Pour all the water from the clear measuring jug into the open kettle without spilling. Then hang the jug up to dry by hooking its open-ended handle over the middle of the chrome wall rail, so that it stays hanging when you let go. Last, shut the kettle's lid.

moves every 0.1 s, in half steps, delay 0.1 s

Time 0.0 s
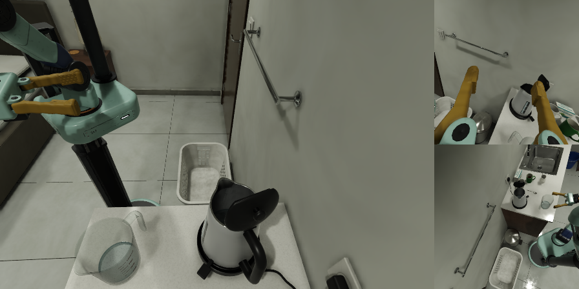C544 R440558343593507536536500407100e394532367

hold
R500494500
R500480500e500482500
R500464500e500464500
R500452500e500454500
R500448500e500454502
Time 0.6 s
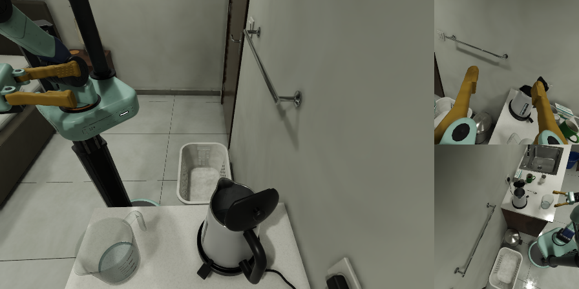C544 R440553343593507536536500407100e394528367

R500450500e500456502
R500462500e500460498
R500478500e498468494
hold
hold
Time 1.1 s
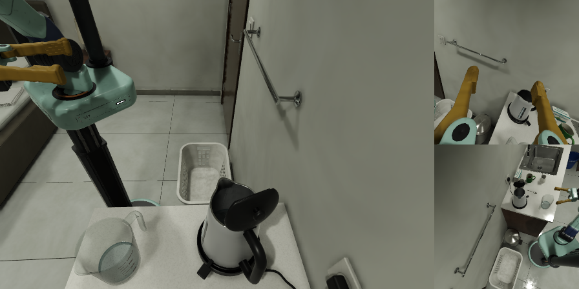C544 R440543343593507536536500407100e394517367

hold
hold
R500504500500500500460
R502522496500500498460
R504544488500502496460
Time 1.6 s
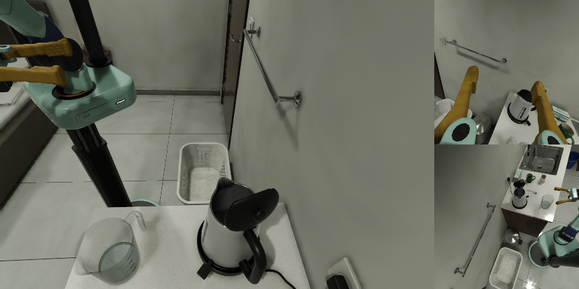C544 R440544343593507536536500407100e394517366

R507572482500508492500
R507596476499514486500
R507612476497522478460
R505620474497532476465
R503624476499538480500
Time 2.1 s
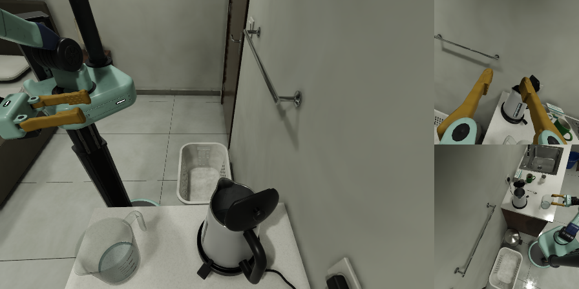C544 R442567337597492524523495403048e392528354

R503624478501540486500
R503626478502542492500
R501628480504544500500
R501630480508546508500
R501630480509544516500
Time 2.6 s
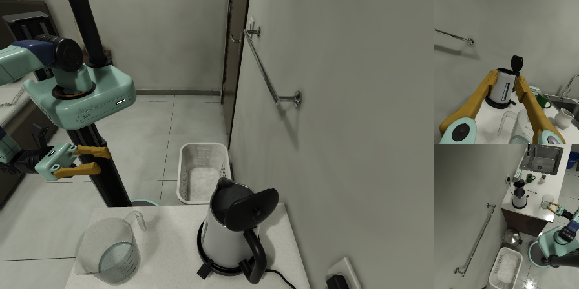C544 R442597332598481490489495401033e386557342

R503630482513540527500
R505630484517538535500
R509624486519530535500
R510612488517518531500
R512588491509510520500
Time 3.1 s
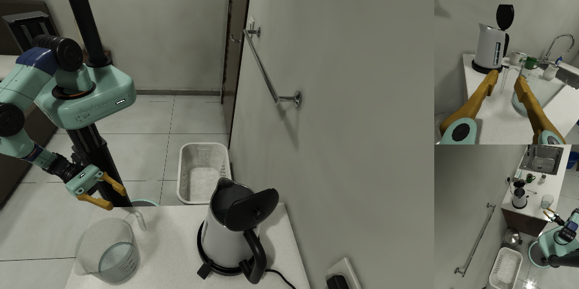C544 R443634327589507455455500411033e388578343

R512562493
R506532496
R502510498502500502500
hold
R500500500
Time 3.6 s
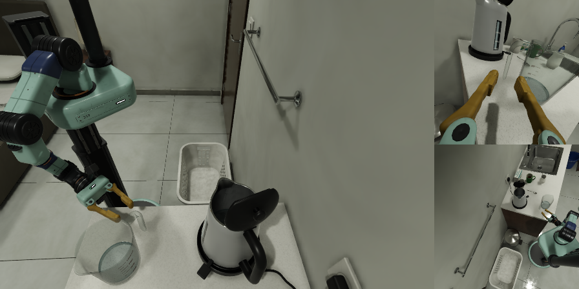C544 R445645326587514452452500412033e393587345

hold
R508502494
R525504487
R539508480
R551510472
R549508472
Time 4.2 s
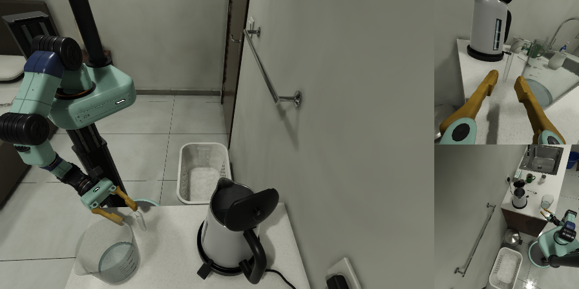C544 R450646324587514453452500412033e398587345

R541506478
R525504487
R510502494
hold
hold
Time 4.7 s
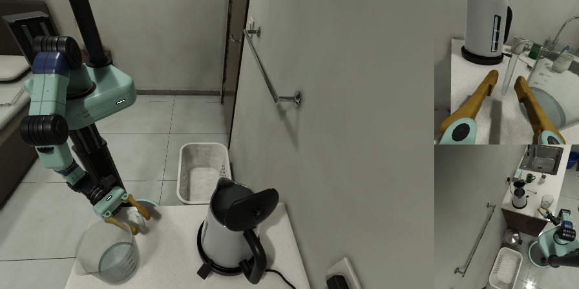C544 R459647319587514453452500412033e408588346

R500500500500500500467
hold
hold
hold
hold
hold
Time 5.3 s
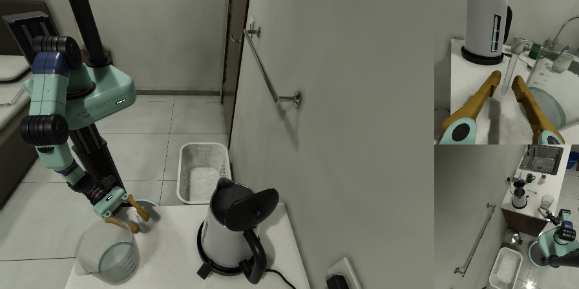C544 R459647319587514453452500412012e408588346

hold
hold
hold
hold
R504476502
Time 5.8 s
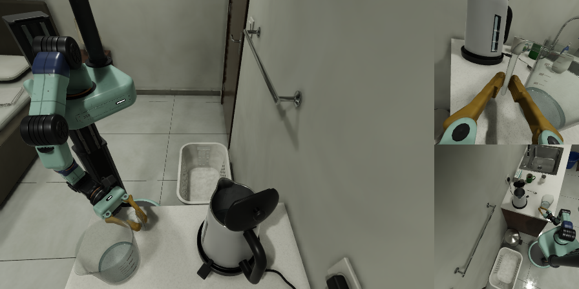C544 R459647319587514453452499412009e408588346

R508450504
R522424511506498496500
R533408521512496491500
R541402532519492487500
R544404538521488485500
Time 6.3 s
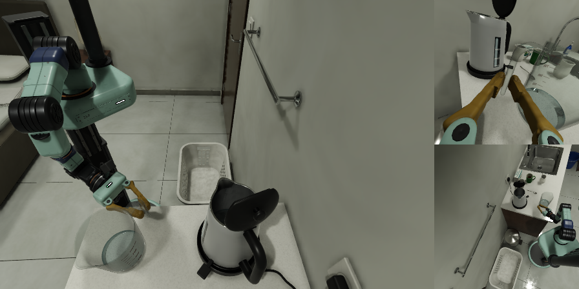C544 R464631322588515454453509412009e413574342

R550408544521486487500
R554412548521486487500
R560418553521484487500
R562424555520484489500
R564428559520484491500
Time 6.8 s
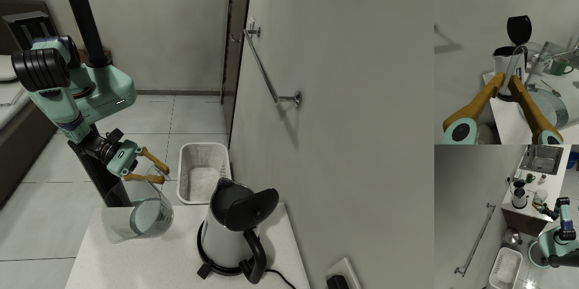C544 R478608334594514469466533412009e424551347

R566430561520484491500
R565434563520482491500
R565436565520482491500
R565438567520482493500
R565438567520482495500
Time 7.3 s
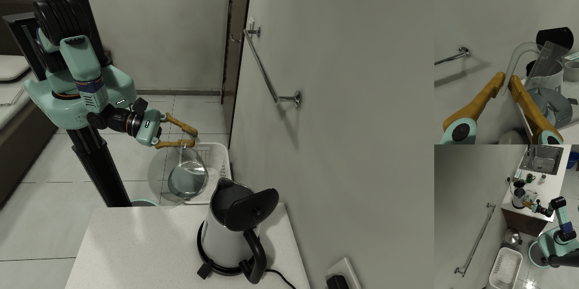C544 R495591350598513486481553417009e432534361

R567440565522484495500
R572442557526486495500
R583454535528490495500
R586470508528496495500
R569492477524500495500
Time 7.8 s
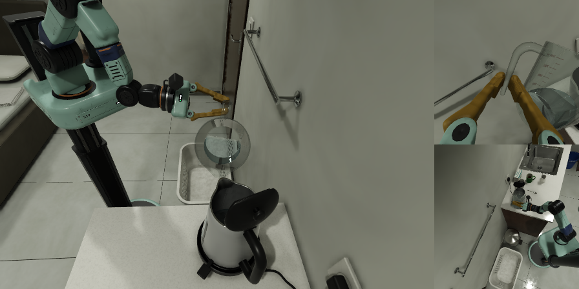C544 R513578364599511500492570429009e435526375

R544506460516500497500
R517508467508502498500
hold
R496500496498502500500
hold
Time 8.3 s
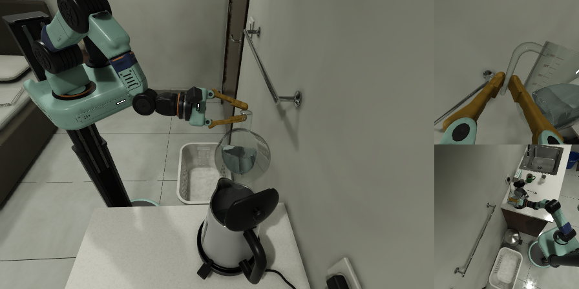C544 R523578358600508501494580440009e439531373

hold
hold
hold
hold
R498498500498500500500
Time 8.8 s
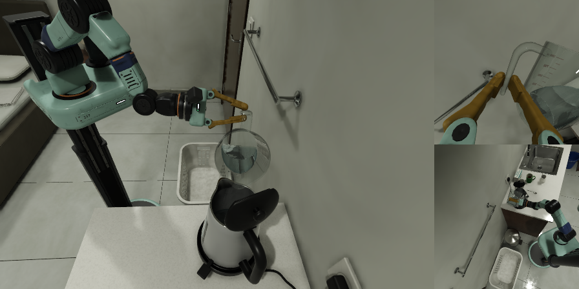C544 R524578358600509501494580440009e439532372

hold
hold
hold
R498498500
hold
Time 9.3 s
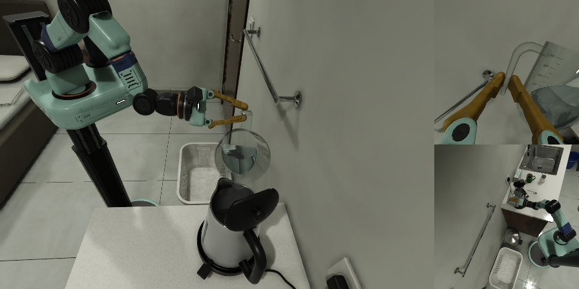C544 R524578358600509501494579439009e439532372

hold
hold
hold
hold
hold
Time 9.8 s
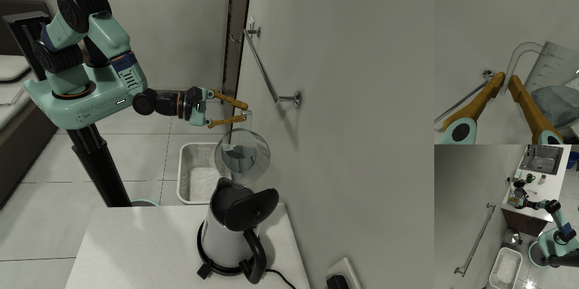C544 R524578358600509501494579439009e439532373

hold
hold
hold
hold
hold
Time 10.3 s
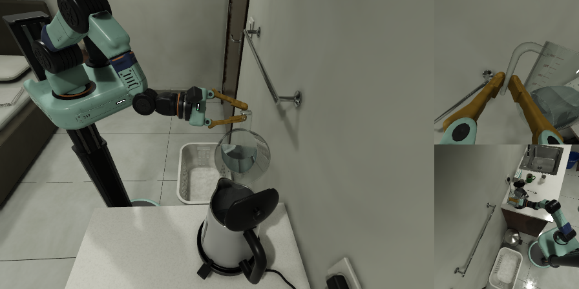C544 R524578358600509501494579439009e439532373

hold
hold
hold
hold
R498490494508500498500
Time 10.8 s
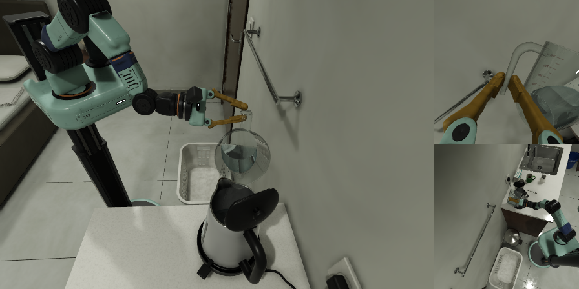C544 R524578358600509501494579439009e439532373

R497482486518498497500
R495478480520498495500
R495478476520500495500
R495480478520502497500
R497480480518502497500
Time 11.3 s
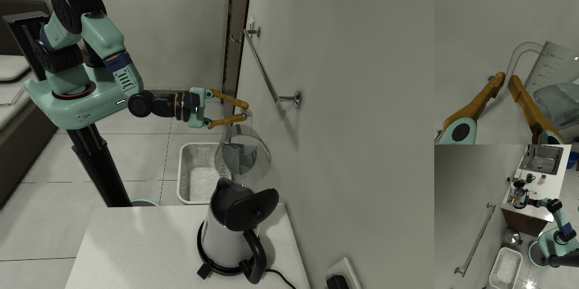C544 R523574354600506503497588453009e437531370

R497480480518500497500
R497480478518500497500
R497482476518500497500
R497482476518500497500
R495482476518502499500
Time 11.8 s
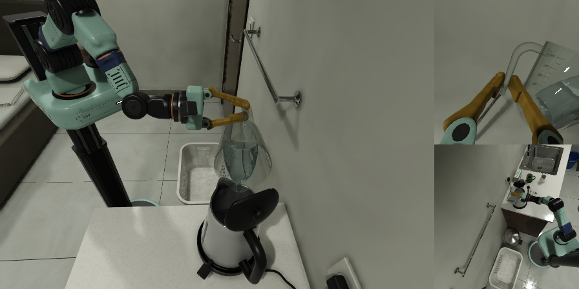C544 R522570348600503504499595470009e435531368

R495480476518502499500
R497480476518500497500
R497482476518500497500
R495484472520502497500
R495484472520502497500
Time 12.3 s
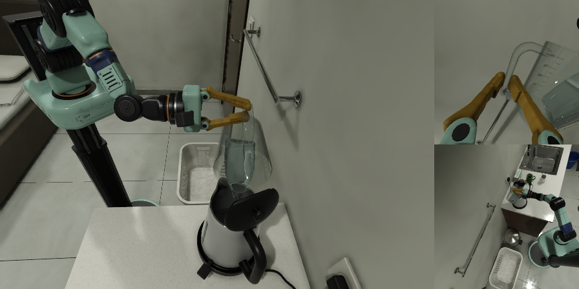C544 R522565342600501504500599487009e434532365

R495484468522500497500
R495482466524500497500
R495484466522500497500
R497488472518502499500
R497494484510502498500
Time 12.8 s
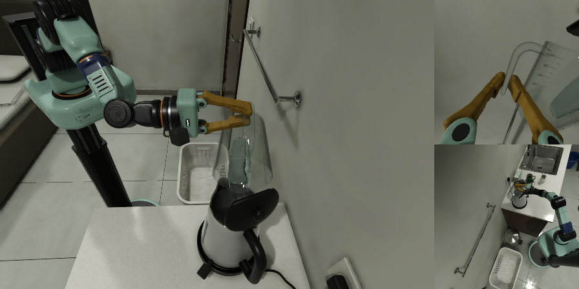C544 R521561333600497504502600507009e433534362

hold
R500498500500500500500
hold
hold
R498500500
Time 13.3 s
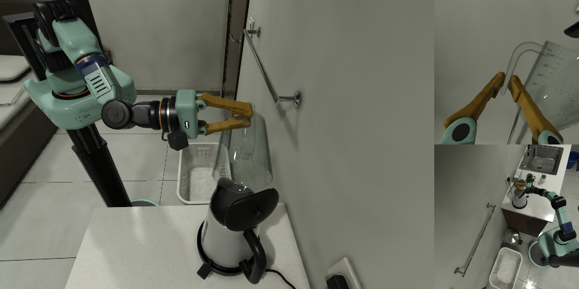C544 R521561332600497504502599510008e432535361

R498500500502500500500
hold
R500502508496500500500
R501506522486500501500
R502514538476498501500
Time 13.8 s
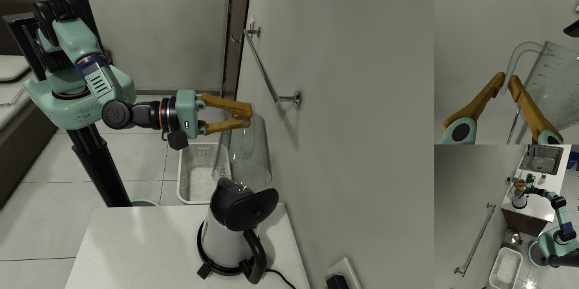C544 R521561333600497504502599510008e432534361

R504520548468498503500
R506524552464498505500
R504530552462500504500
R502528554462500502500
R502522554462498502500
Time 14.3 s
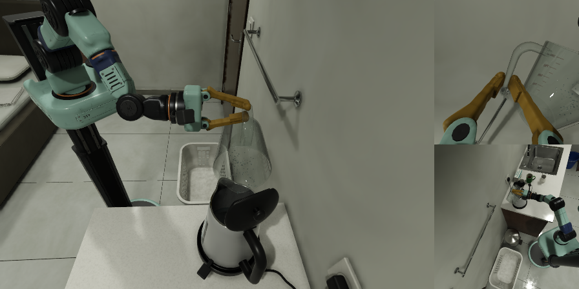C544 R522567344600501504499598481008e434531366

R498514554462498504500
R488508552462498504500
R472512543462498504500
R457520532462494502500
R441530518462492502500
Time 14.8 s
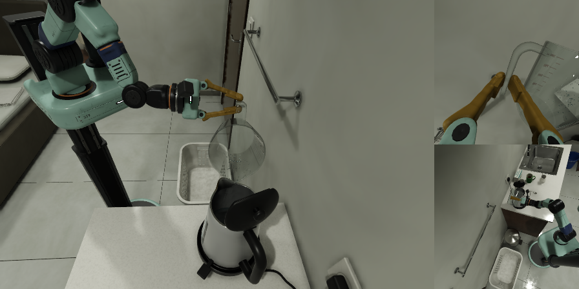C544 R519572359600507503496584446008e435527373

R428540505462490502500
R416550495464490503500
R408556488464490501500
R407558484466490501500
R407560482468490501500
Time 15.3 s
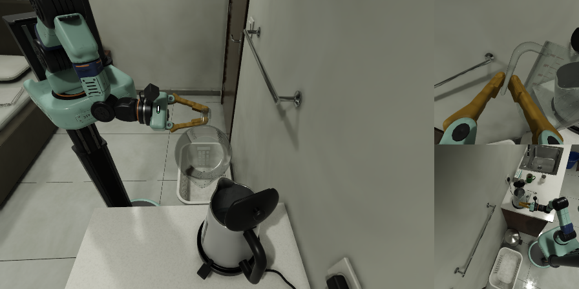C544 R498584359599510508500561421008e430528366

R407562480470492501500
R407564480472492499500
R409564478472492499500
R409566476472492499500
R411568476472492501500
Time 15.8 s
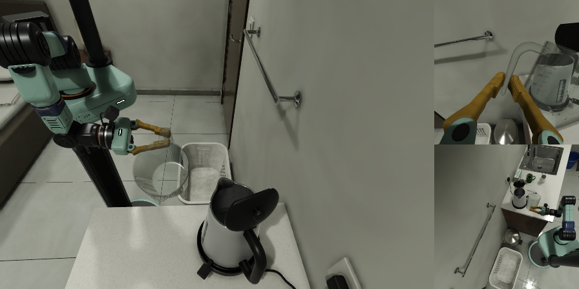C544 R474600354599511512506538408008e418541348

R413572476474492501500
R415574476474492499500
R417578477474492499500
R423584477472492499500
R429588477472492499500
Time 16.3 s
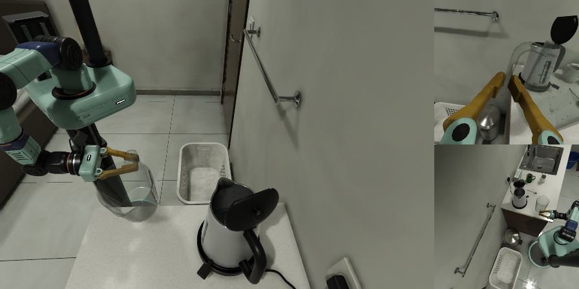C544 R452619348598512516514516402008e396559340

R437590479476494499500
R447592482480496501500
R460582488486498501500
R474566493492500502500
R486550497
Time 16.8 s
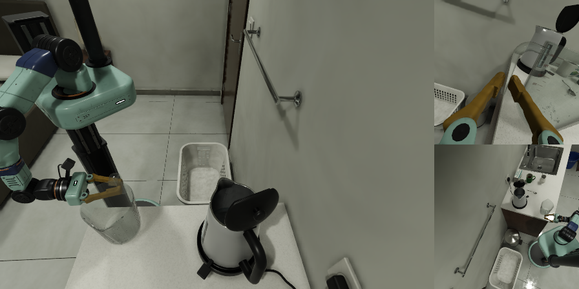C544 R439641343598513518518498402008e385582345

R492534500
R496522500500500502524
hold
R500504500
hold
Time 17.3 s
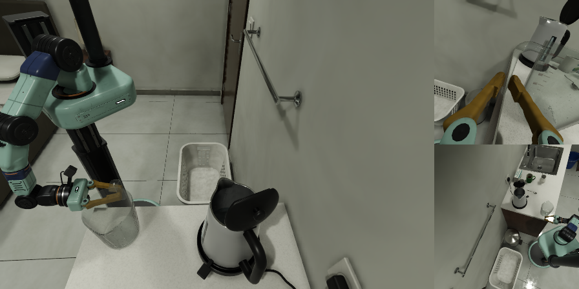C544 R437647343597514518518498402013e385591349

hold
hold
hold
hold
R490494498490496498500
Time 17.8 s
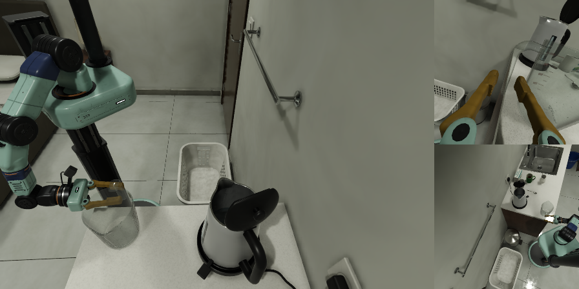C544 R437647343597514517518498402033e385591349

R478486495480488497500
R468478497470480497500
R462472498462474494500
R458464500454464494500
R460460502450456494500
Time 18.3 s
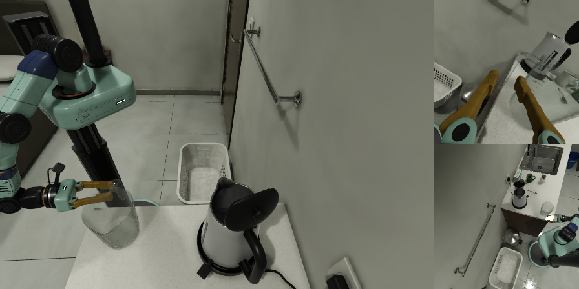C544 R431643342595516527530478407033e383588348

R468458505448450494500
R476456505450446492500
R484456505452442490500
R490460504454440490509
R498460504456440490500
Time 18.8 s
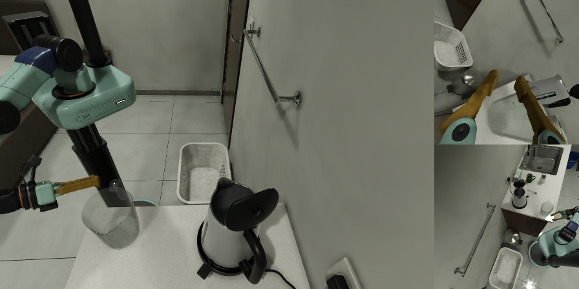C544 R423631343574532559563438454033e386577343

R502462504458438488500
R508464502461436486500
R510468500463436486500
R514470499465436485500
R516472497467436485500
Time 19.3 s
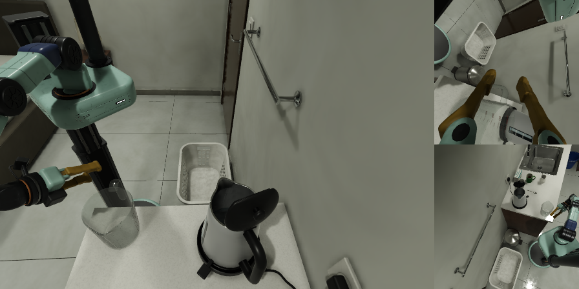C544 R424622344538552576564425519042e400562340

R518476495469434485500
R520478493471434485500
R522480489473434483500
R525484487473434483500
R527488485473432483500
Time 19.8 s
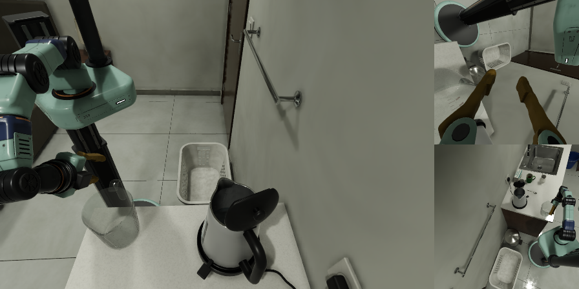C544 R429616341501571571525432569042e414552343

R531490481475432485500
R533492477477432485500
R535496473477432485500
R537500470479430485500
R539504466479430485500
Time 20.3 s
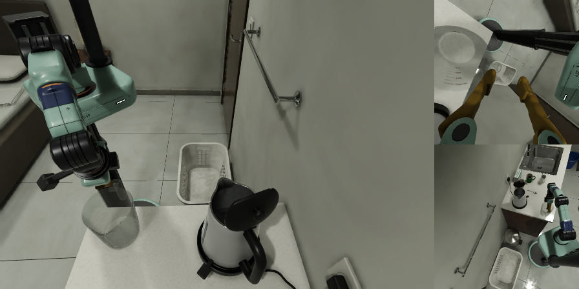C544 R438614336474586544467449580042e427546350

R542508462481428487500
R542510460480428489500
R544516456482430491500
R544520456484432491500
R538522460486438493500
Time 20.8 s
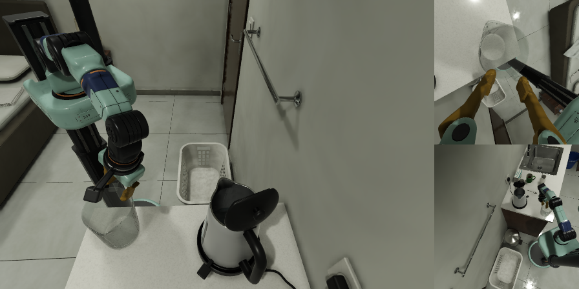C544 R449616325466594508419466549042e435547356

R531520465488448496500
R523518473490460498500
R517514481492472498500
R508506488496486500500
hold
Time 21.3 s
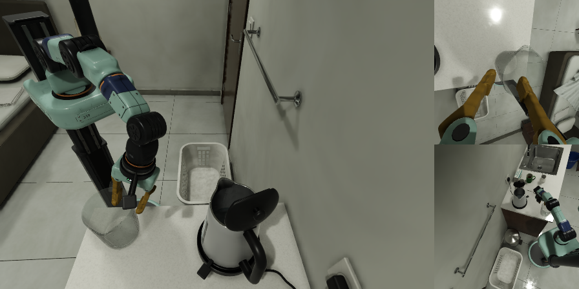C544 R456621318469594487406471517042e439549358

hold
R500500500
hold
R500508500
R498522498
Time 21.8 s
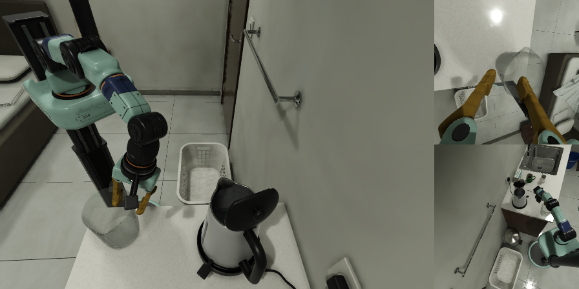C544 R456621318469594487406471517042e439549358

R496536498500498500500
R494546498
R494544496
R496536496
R498522498
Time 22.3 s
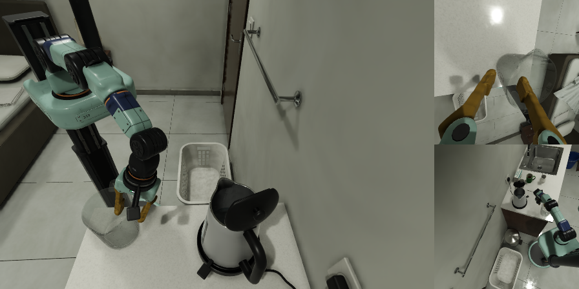C544 R455631317468594487406471516042e440554357

hold
hold
hold
R500500500500500498460
R500500500500500500460
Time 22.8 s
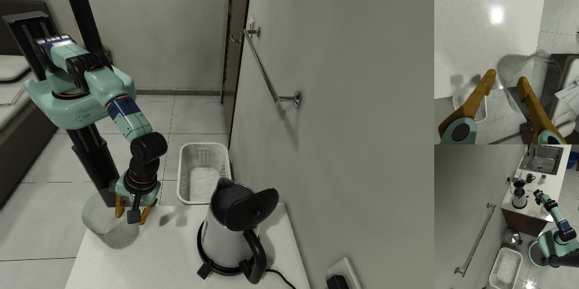C544 R455633317469594487406471516042e440556357

R500500500500500500460
R500500500500500500463
hold
hold
hold
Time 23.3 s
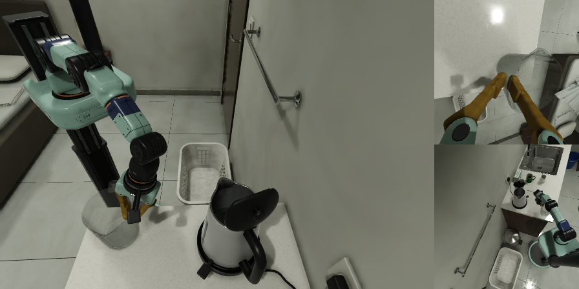C544 R455633317469594487406471516004e440556357

hold
hold
hold
R500474502
R502444506500502500500
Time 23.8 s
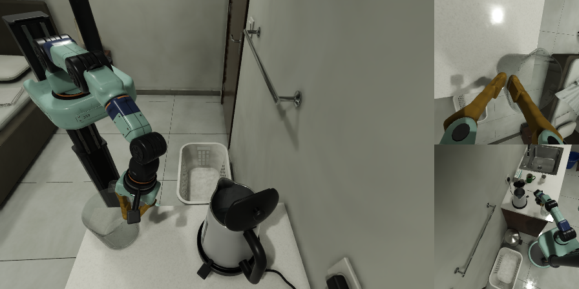C544 R455633317469594487406471516004e439556357

R507412520498506496500
R515392535494512492500
R522384553491520486500
R527388569491530480500
R532398585491538474500
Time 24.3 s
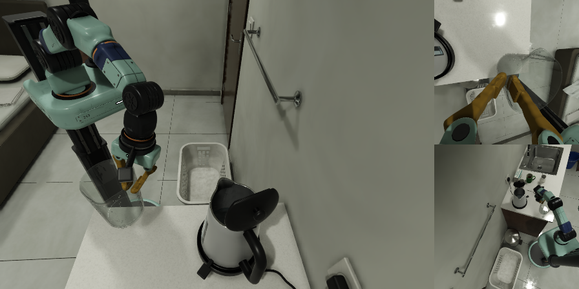C544 R459608325477596484406481528004e436536364

R538408594493542470500
R540418602497542470500
R542426608503542470500
R545434614507540470500
R547440616509540472500
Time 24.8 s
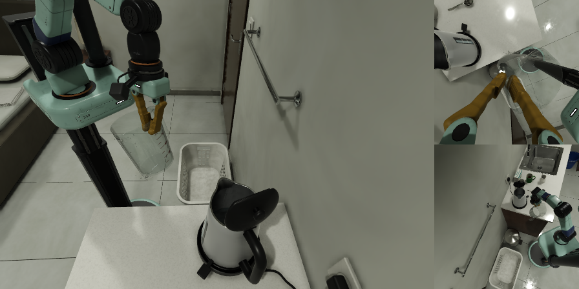C544 R469585351498599485421507561004e427518381

R547446620513538475500
R549452624517538475500
R549458626521538475500
R549462628525538477500
R549466628529536479500
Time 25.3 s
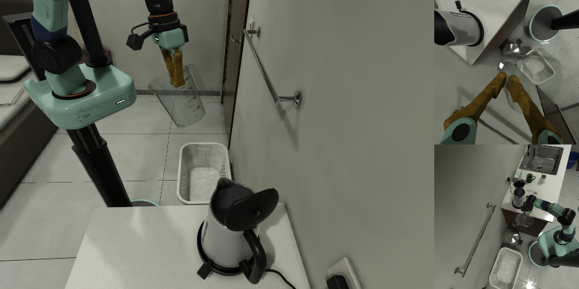C544 R482572382517598494449514585004e421513391

R551470630531536481500
R553476630535538483500
R553482630541538488500
R553486624544536492500
R551492616546536494500
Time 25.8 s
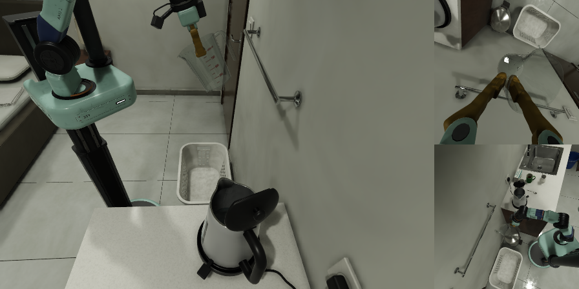C544 R495566416532594513481492598004e425515398

R552500604544532498500
R552508590540526502500
R547514564530518501500
R538516540518510501500
R523510517510504500500
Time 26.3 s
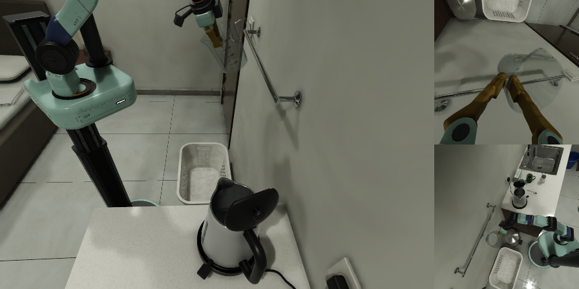C544 R507568438537587534504462593004e436523404

R508504504504502498500
hold
hold
hold
hold
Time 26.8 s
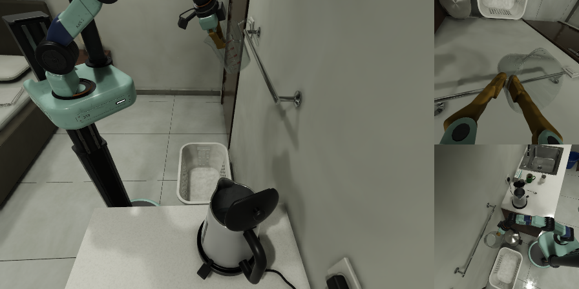C544 R509569439538586535505460592004e438525405

R510508502502506500500
R516518505504512498500
R520526505504514498500
R520530503504512498500
R520534503
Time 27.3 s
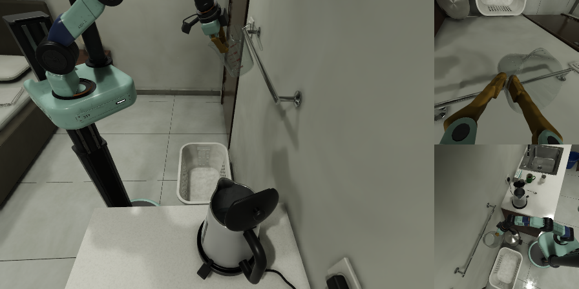C544 R513573440540585534512459590004e439527406

R518542503502502496500
R522550501500500494500
R524560499500500490500
R528564501500500488500
R528562501502500488500
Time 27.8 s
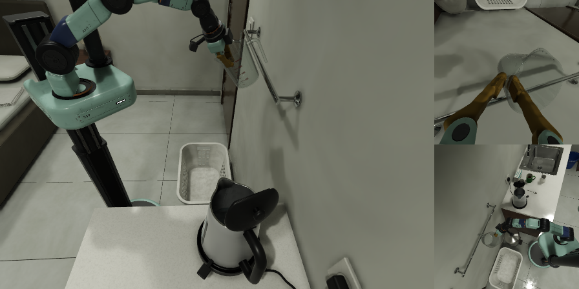C544 R519587441545582534512457590004e443531407

R526554501502500490500
R520544499500500490500
R516532499500500492500
R510524500500500494532
R506512500
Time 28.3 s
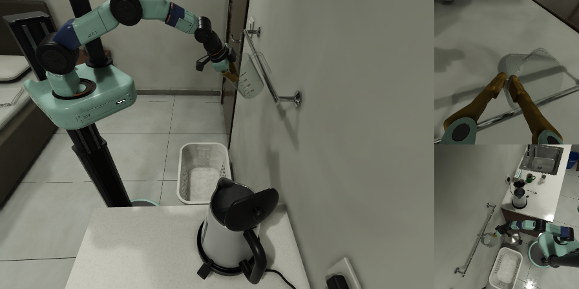C544 R525599441552579534508456589004e447537408

hold
hold
hold
hold
hold
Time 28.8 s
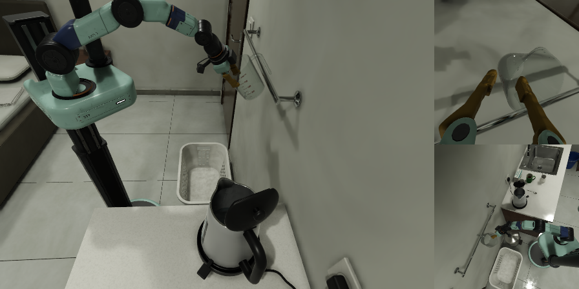C544 R525600441552578534508456589038e447539408

hold
hold
R484478495
R468456489
R453432468494506500500
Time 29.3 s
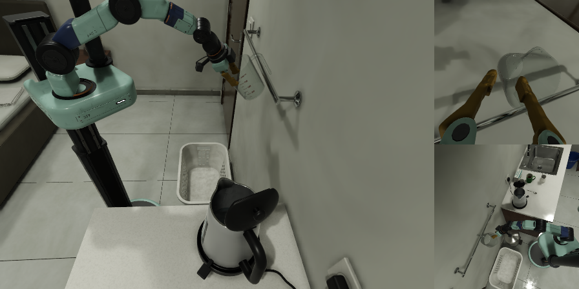C544 R524599441552578534508456589038e446537408

R446420444486514499500
R452426410476528499500
R465442380466542499500
R478454363462548494500
R486458355462548490500
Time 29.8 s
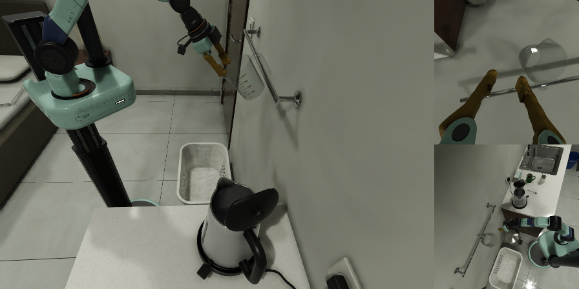C544 R512580420558581507528472592038e432520403

R490464351464544489500
R492466350467540487500
R496470350467538483500
R498472350467536481500
R502476350469532481500
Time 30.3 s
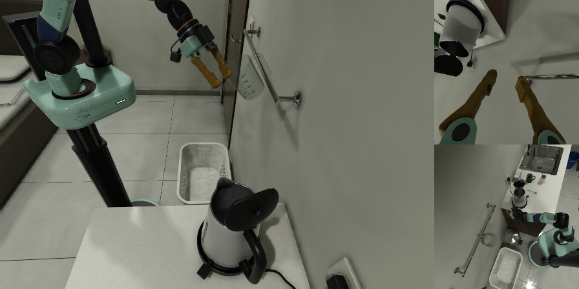C544 R510573386562571467555491583038e425515398

R506480350469530479500
R512486352469526479500
R514488352469524477500
R518492353469520477500
R524498355469516475500
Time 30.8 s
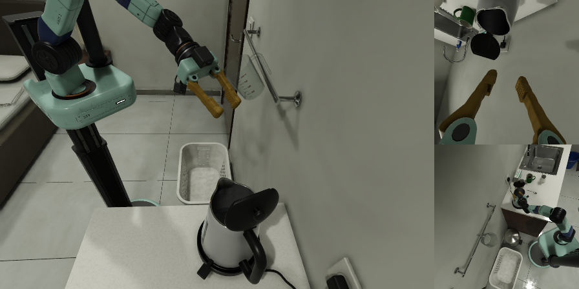C544 R512569347561547436573499568038e431518391

R530506357469514475500
R534514363471510477500
R537522375475506481500
R541528390481502485500
R538528413488500492500
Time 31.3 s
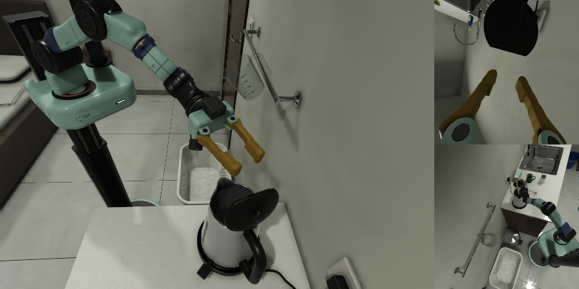C544 R521572309559516421580500560038e444536376

R531528439494500496500
R519518467496500498500
hold
R502500498
hold
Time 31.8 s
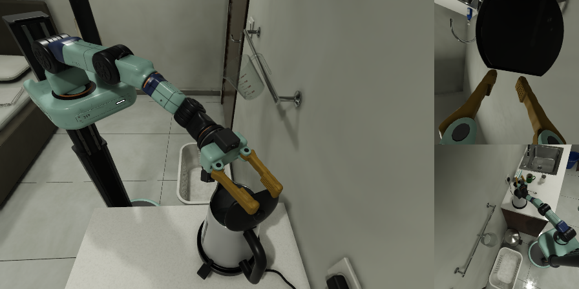C544 R526577297559511420580500560038e448557368

hold
R496512510506500504500
R491522520510500506500
R487526527512500508500
R487526529514500511500
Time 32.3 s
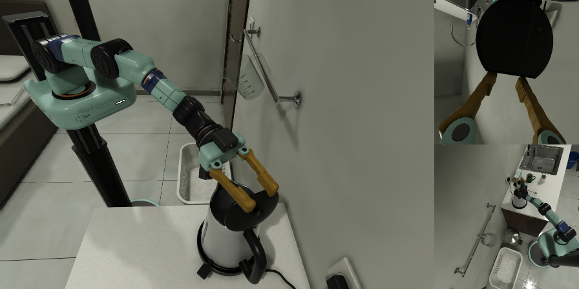C544 R525580300559516421580500560038e448554369

R485528535519500515500
R482538539523500519500
R480540543525500521500
R478546547529500523500
R478550545531500523500
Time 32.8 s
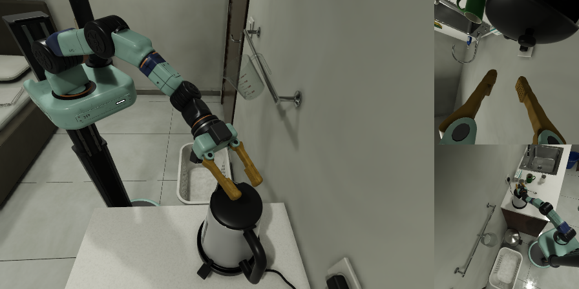C544 R521587309556536425580500560038e447544373

R482552537531500523500
R489548526527500521500
R493542518523500517500
R496536510519500513500
R498530506514500509500
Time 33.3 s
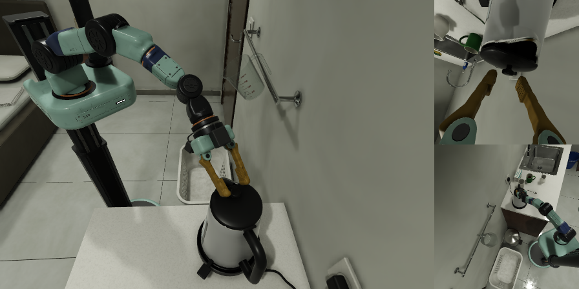C544 R517600318546564438580500560038e447543374

R498524504510500506500
R496522504508500506500
R498520502508500506500
R500520502506500504500
hold
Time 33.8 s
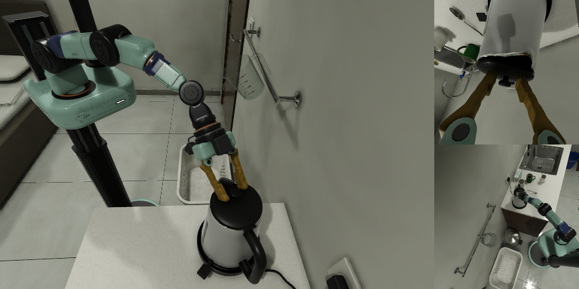C544 R517605319542571444580500560038e448548373

R500514500
hold
hold
R494496508506500502500
R485476517510500504540
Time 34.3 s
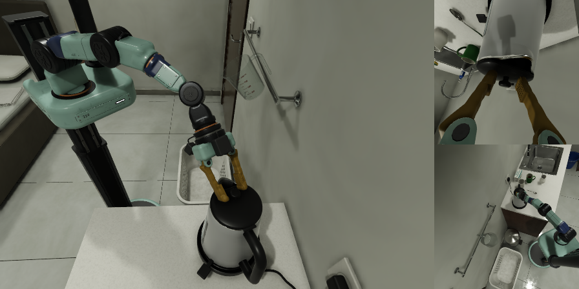C544 R517606319542571444580501560038e448549372

R475452535514500509540
R462442550517500513540
R453444560517500513540
R453454560515500513540
R462468548512502508540
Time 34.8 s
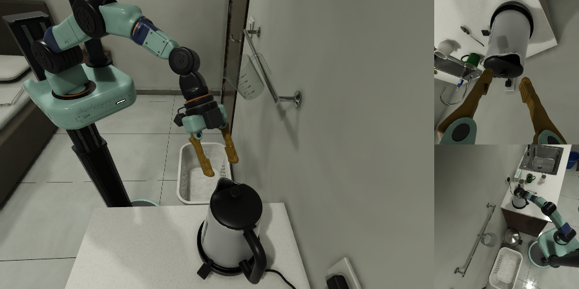C544 R508594330535581454580500561065e443535376

R475482533506502504523
R487492515
hold
R498500500
hold
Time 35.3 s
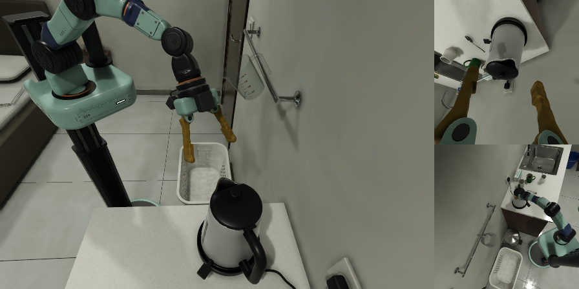C544 R504590336533584457580500560100e439528380

hold
hold
hold
hold
hold
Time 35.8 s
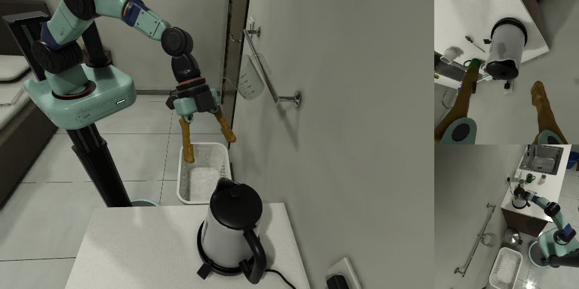C544 R504590336533584457580500560100e439528380

hold
hold
hold
hold
hold
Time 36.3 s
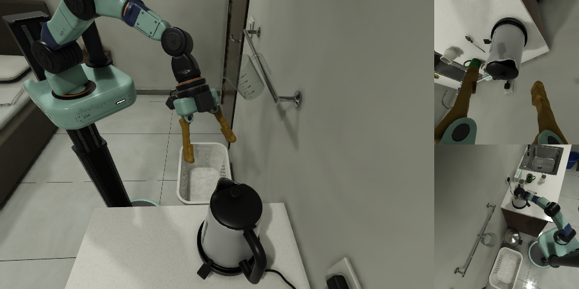C544 R504590336533584457580500560100e439528380

hold
hold
hold
hold
hold
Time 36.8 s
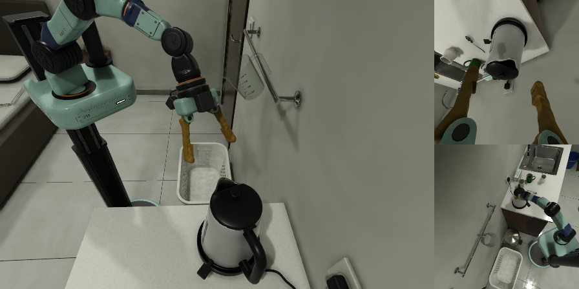C544 R504590336533584457580500560100e439528380

done
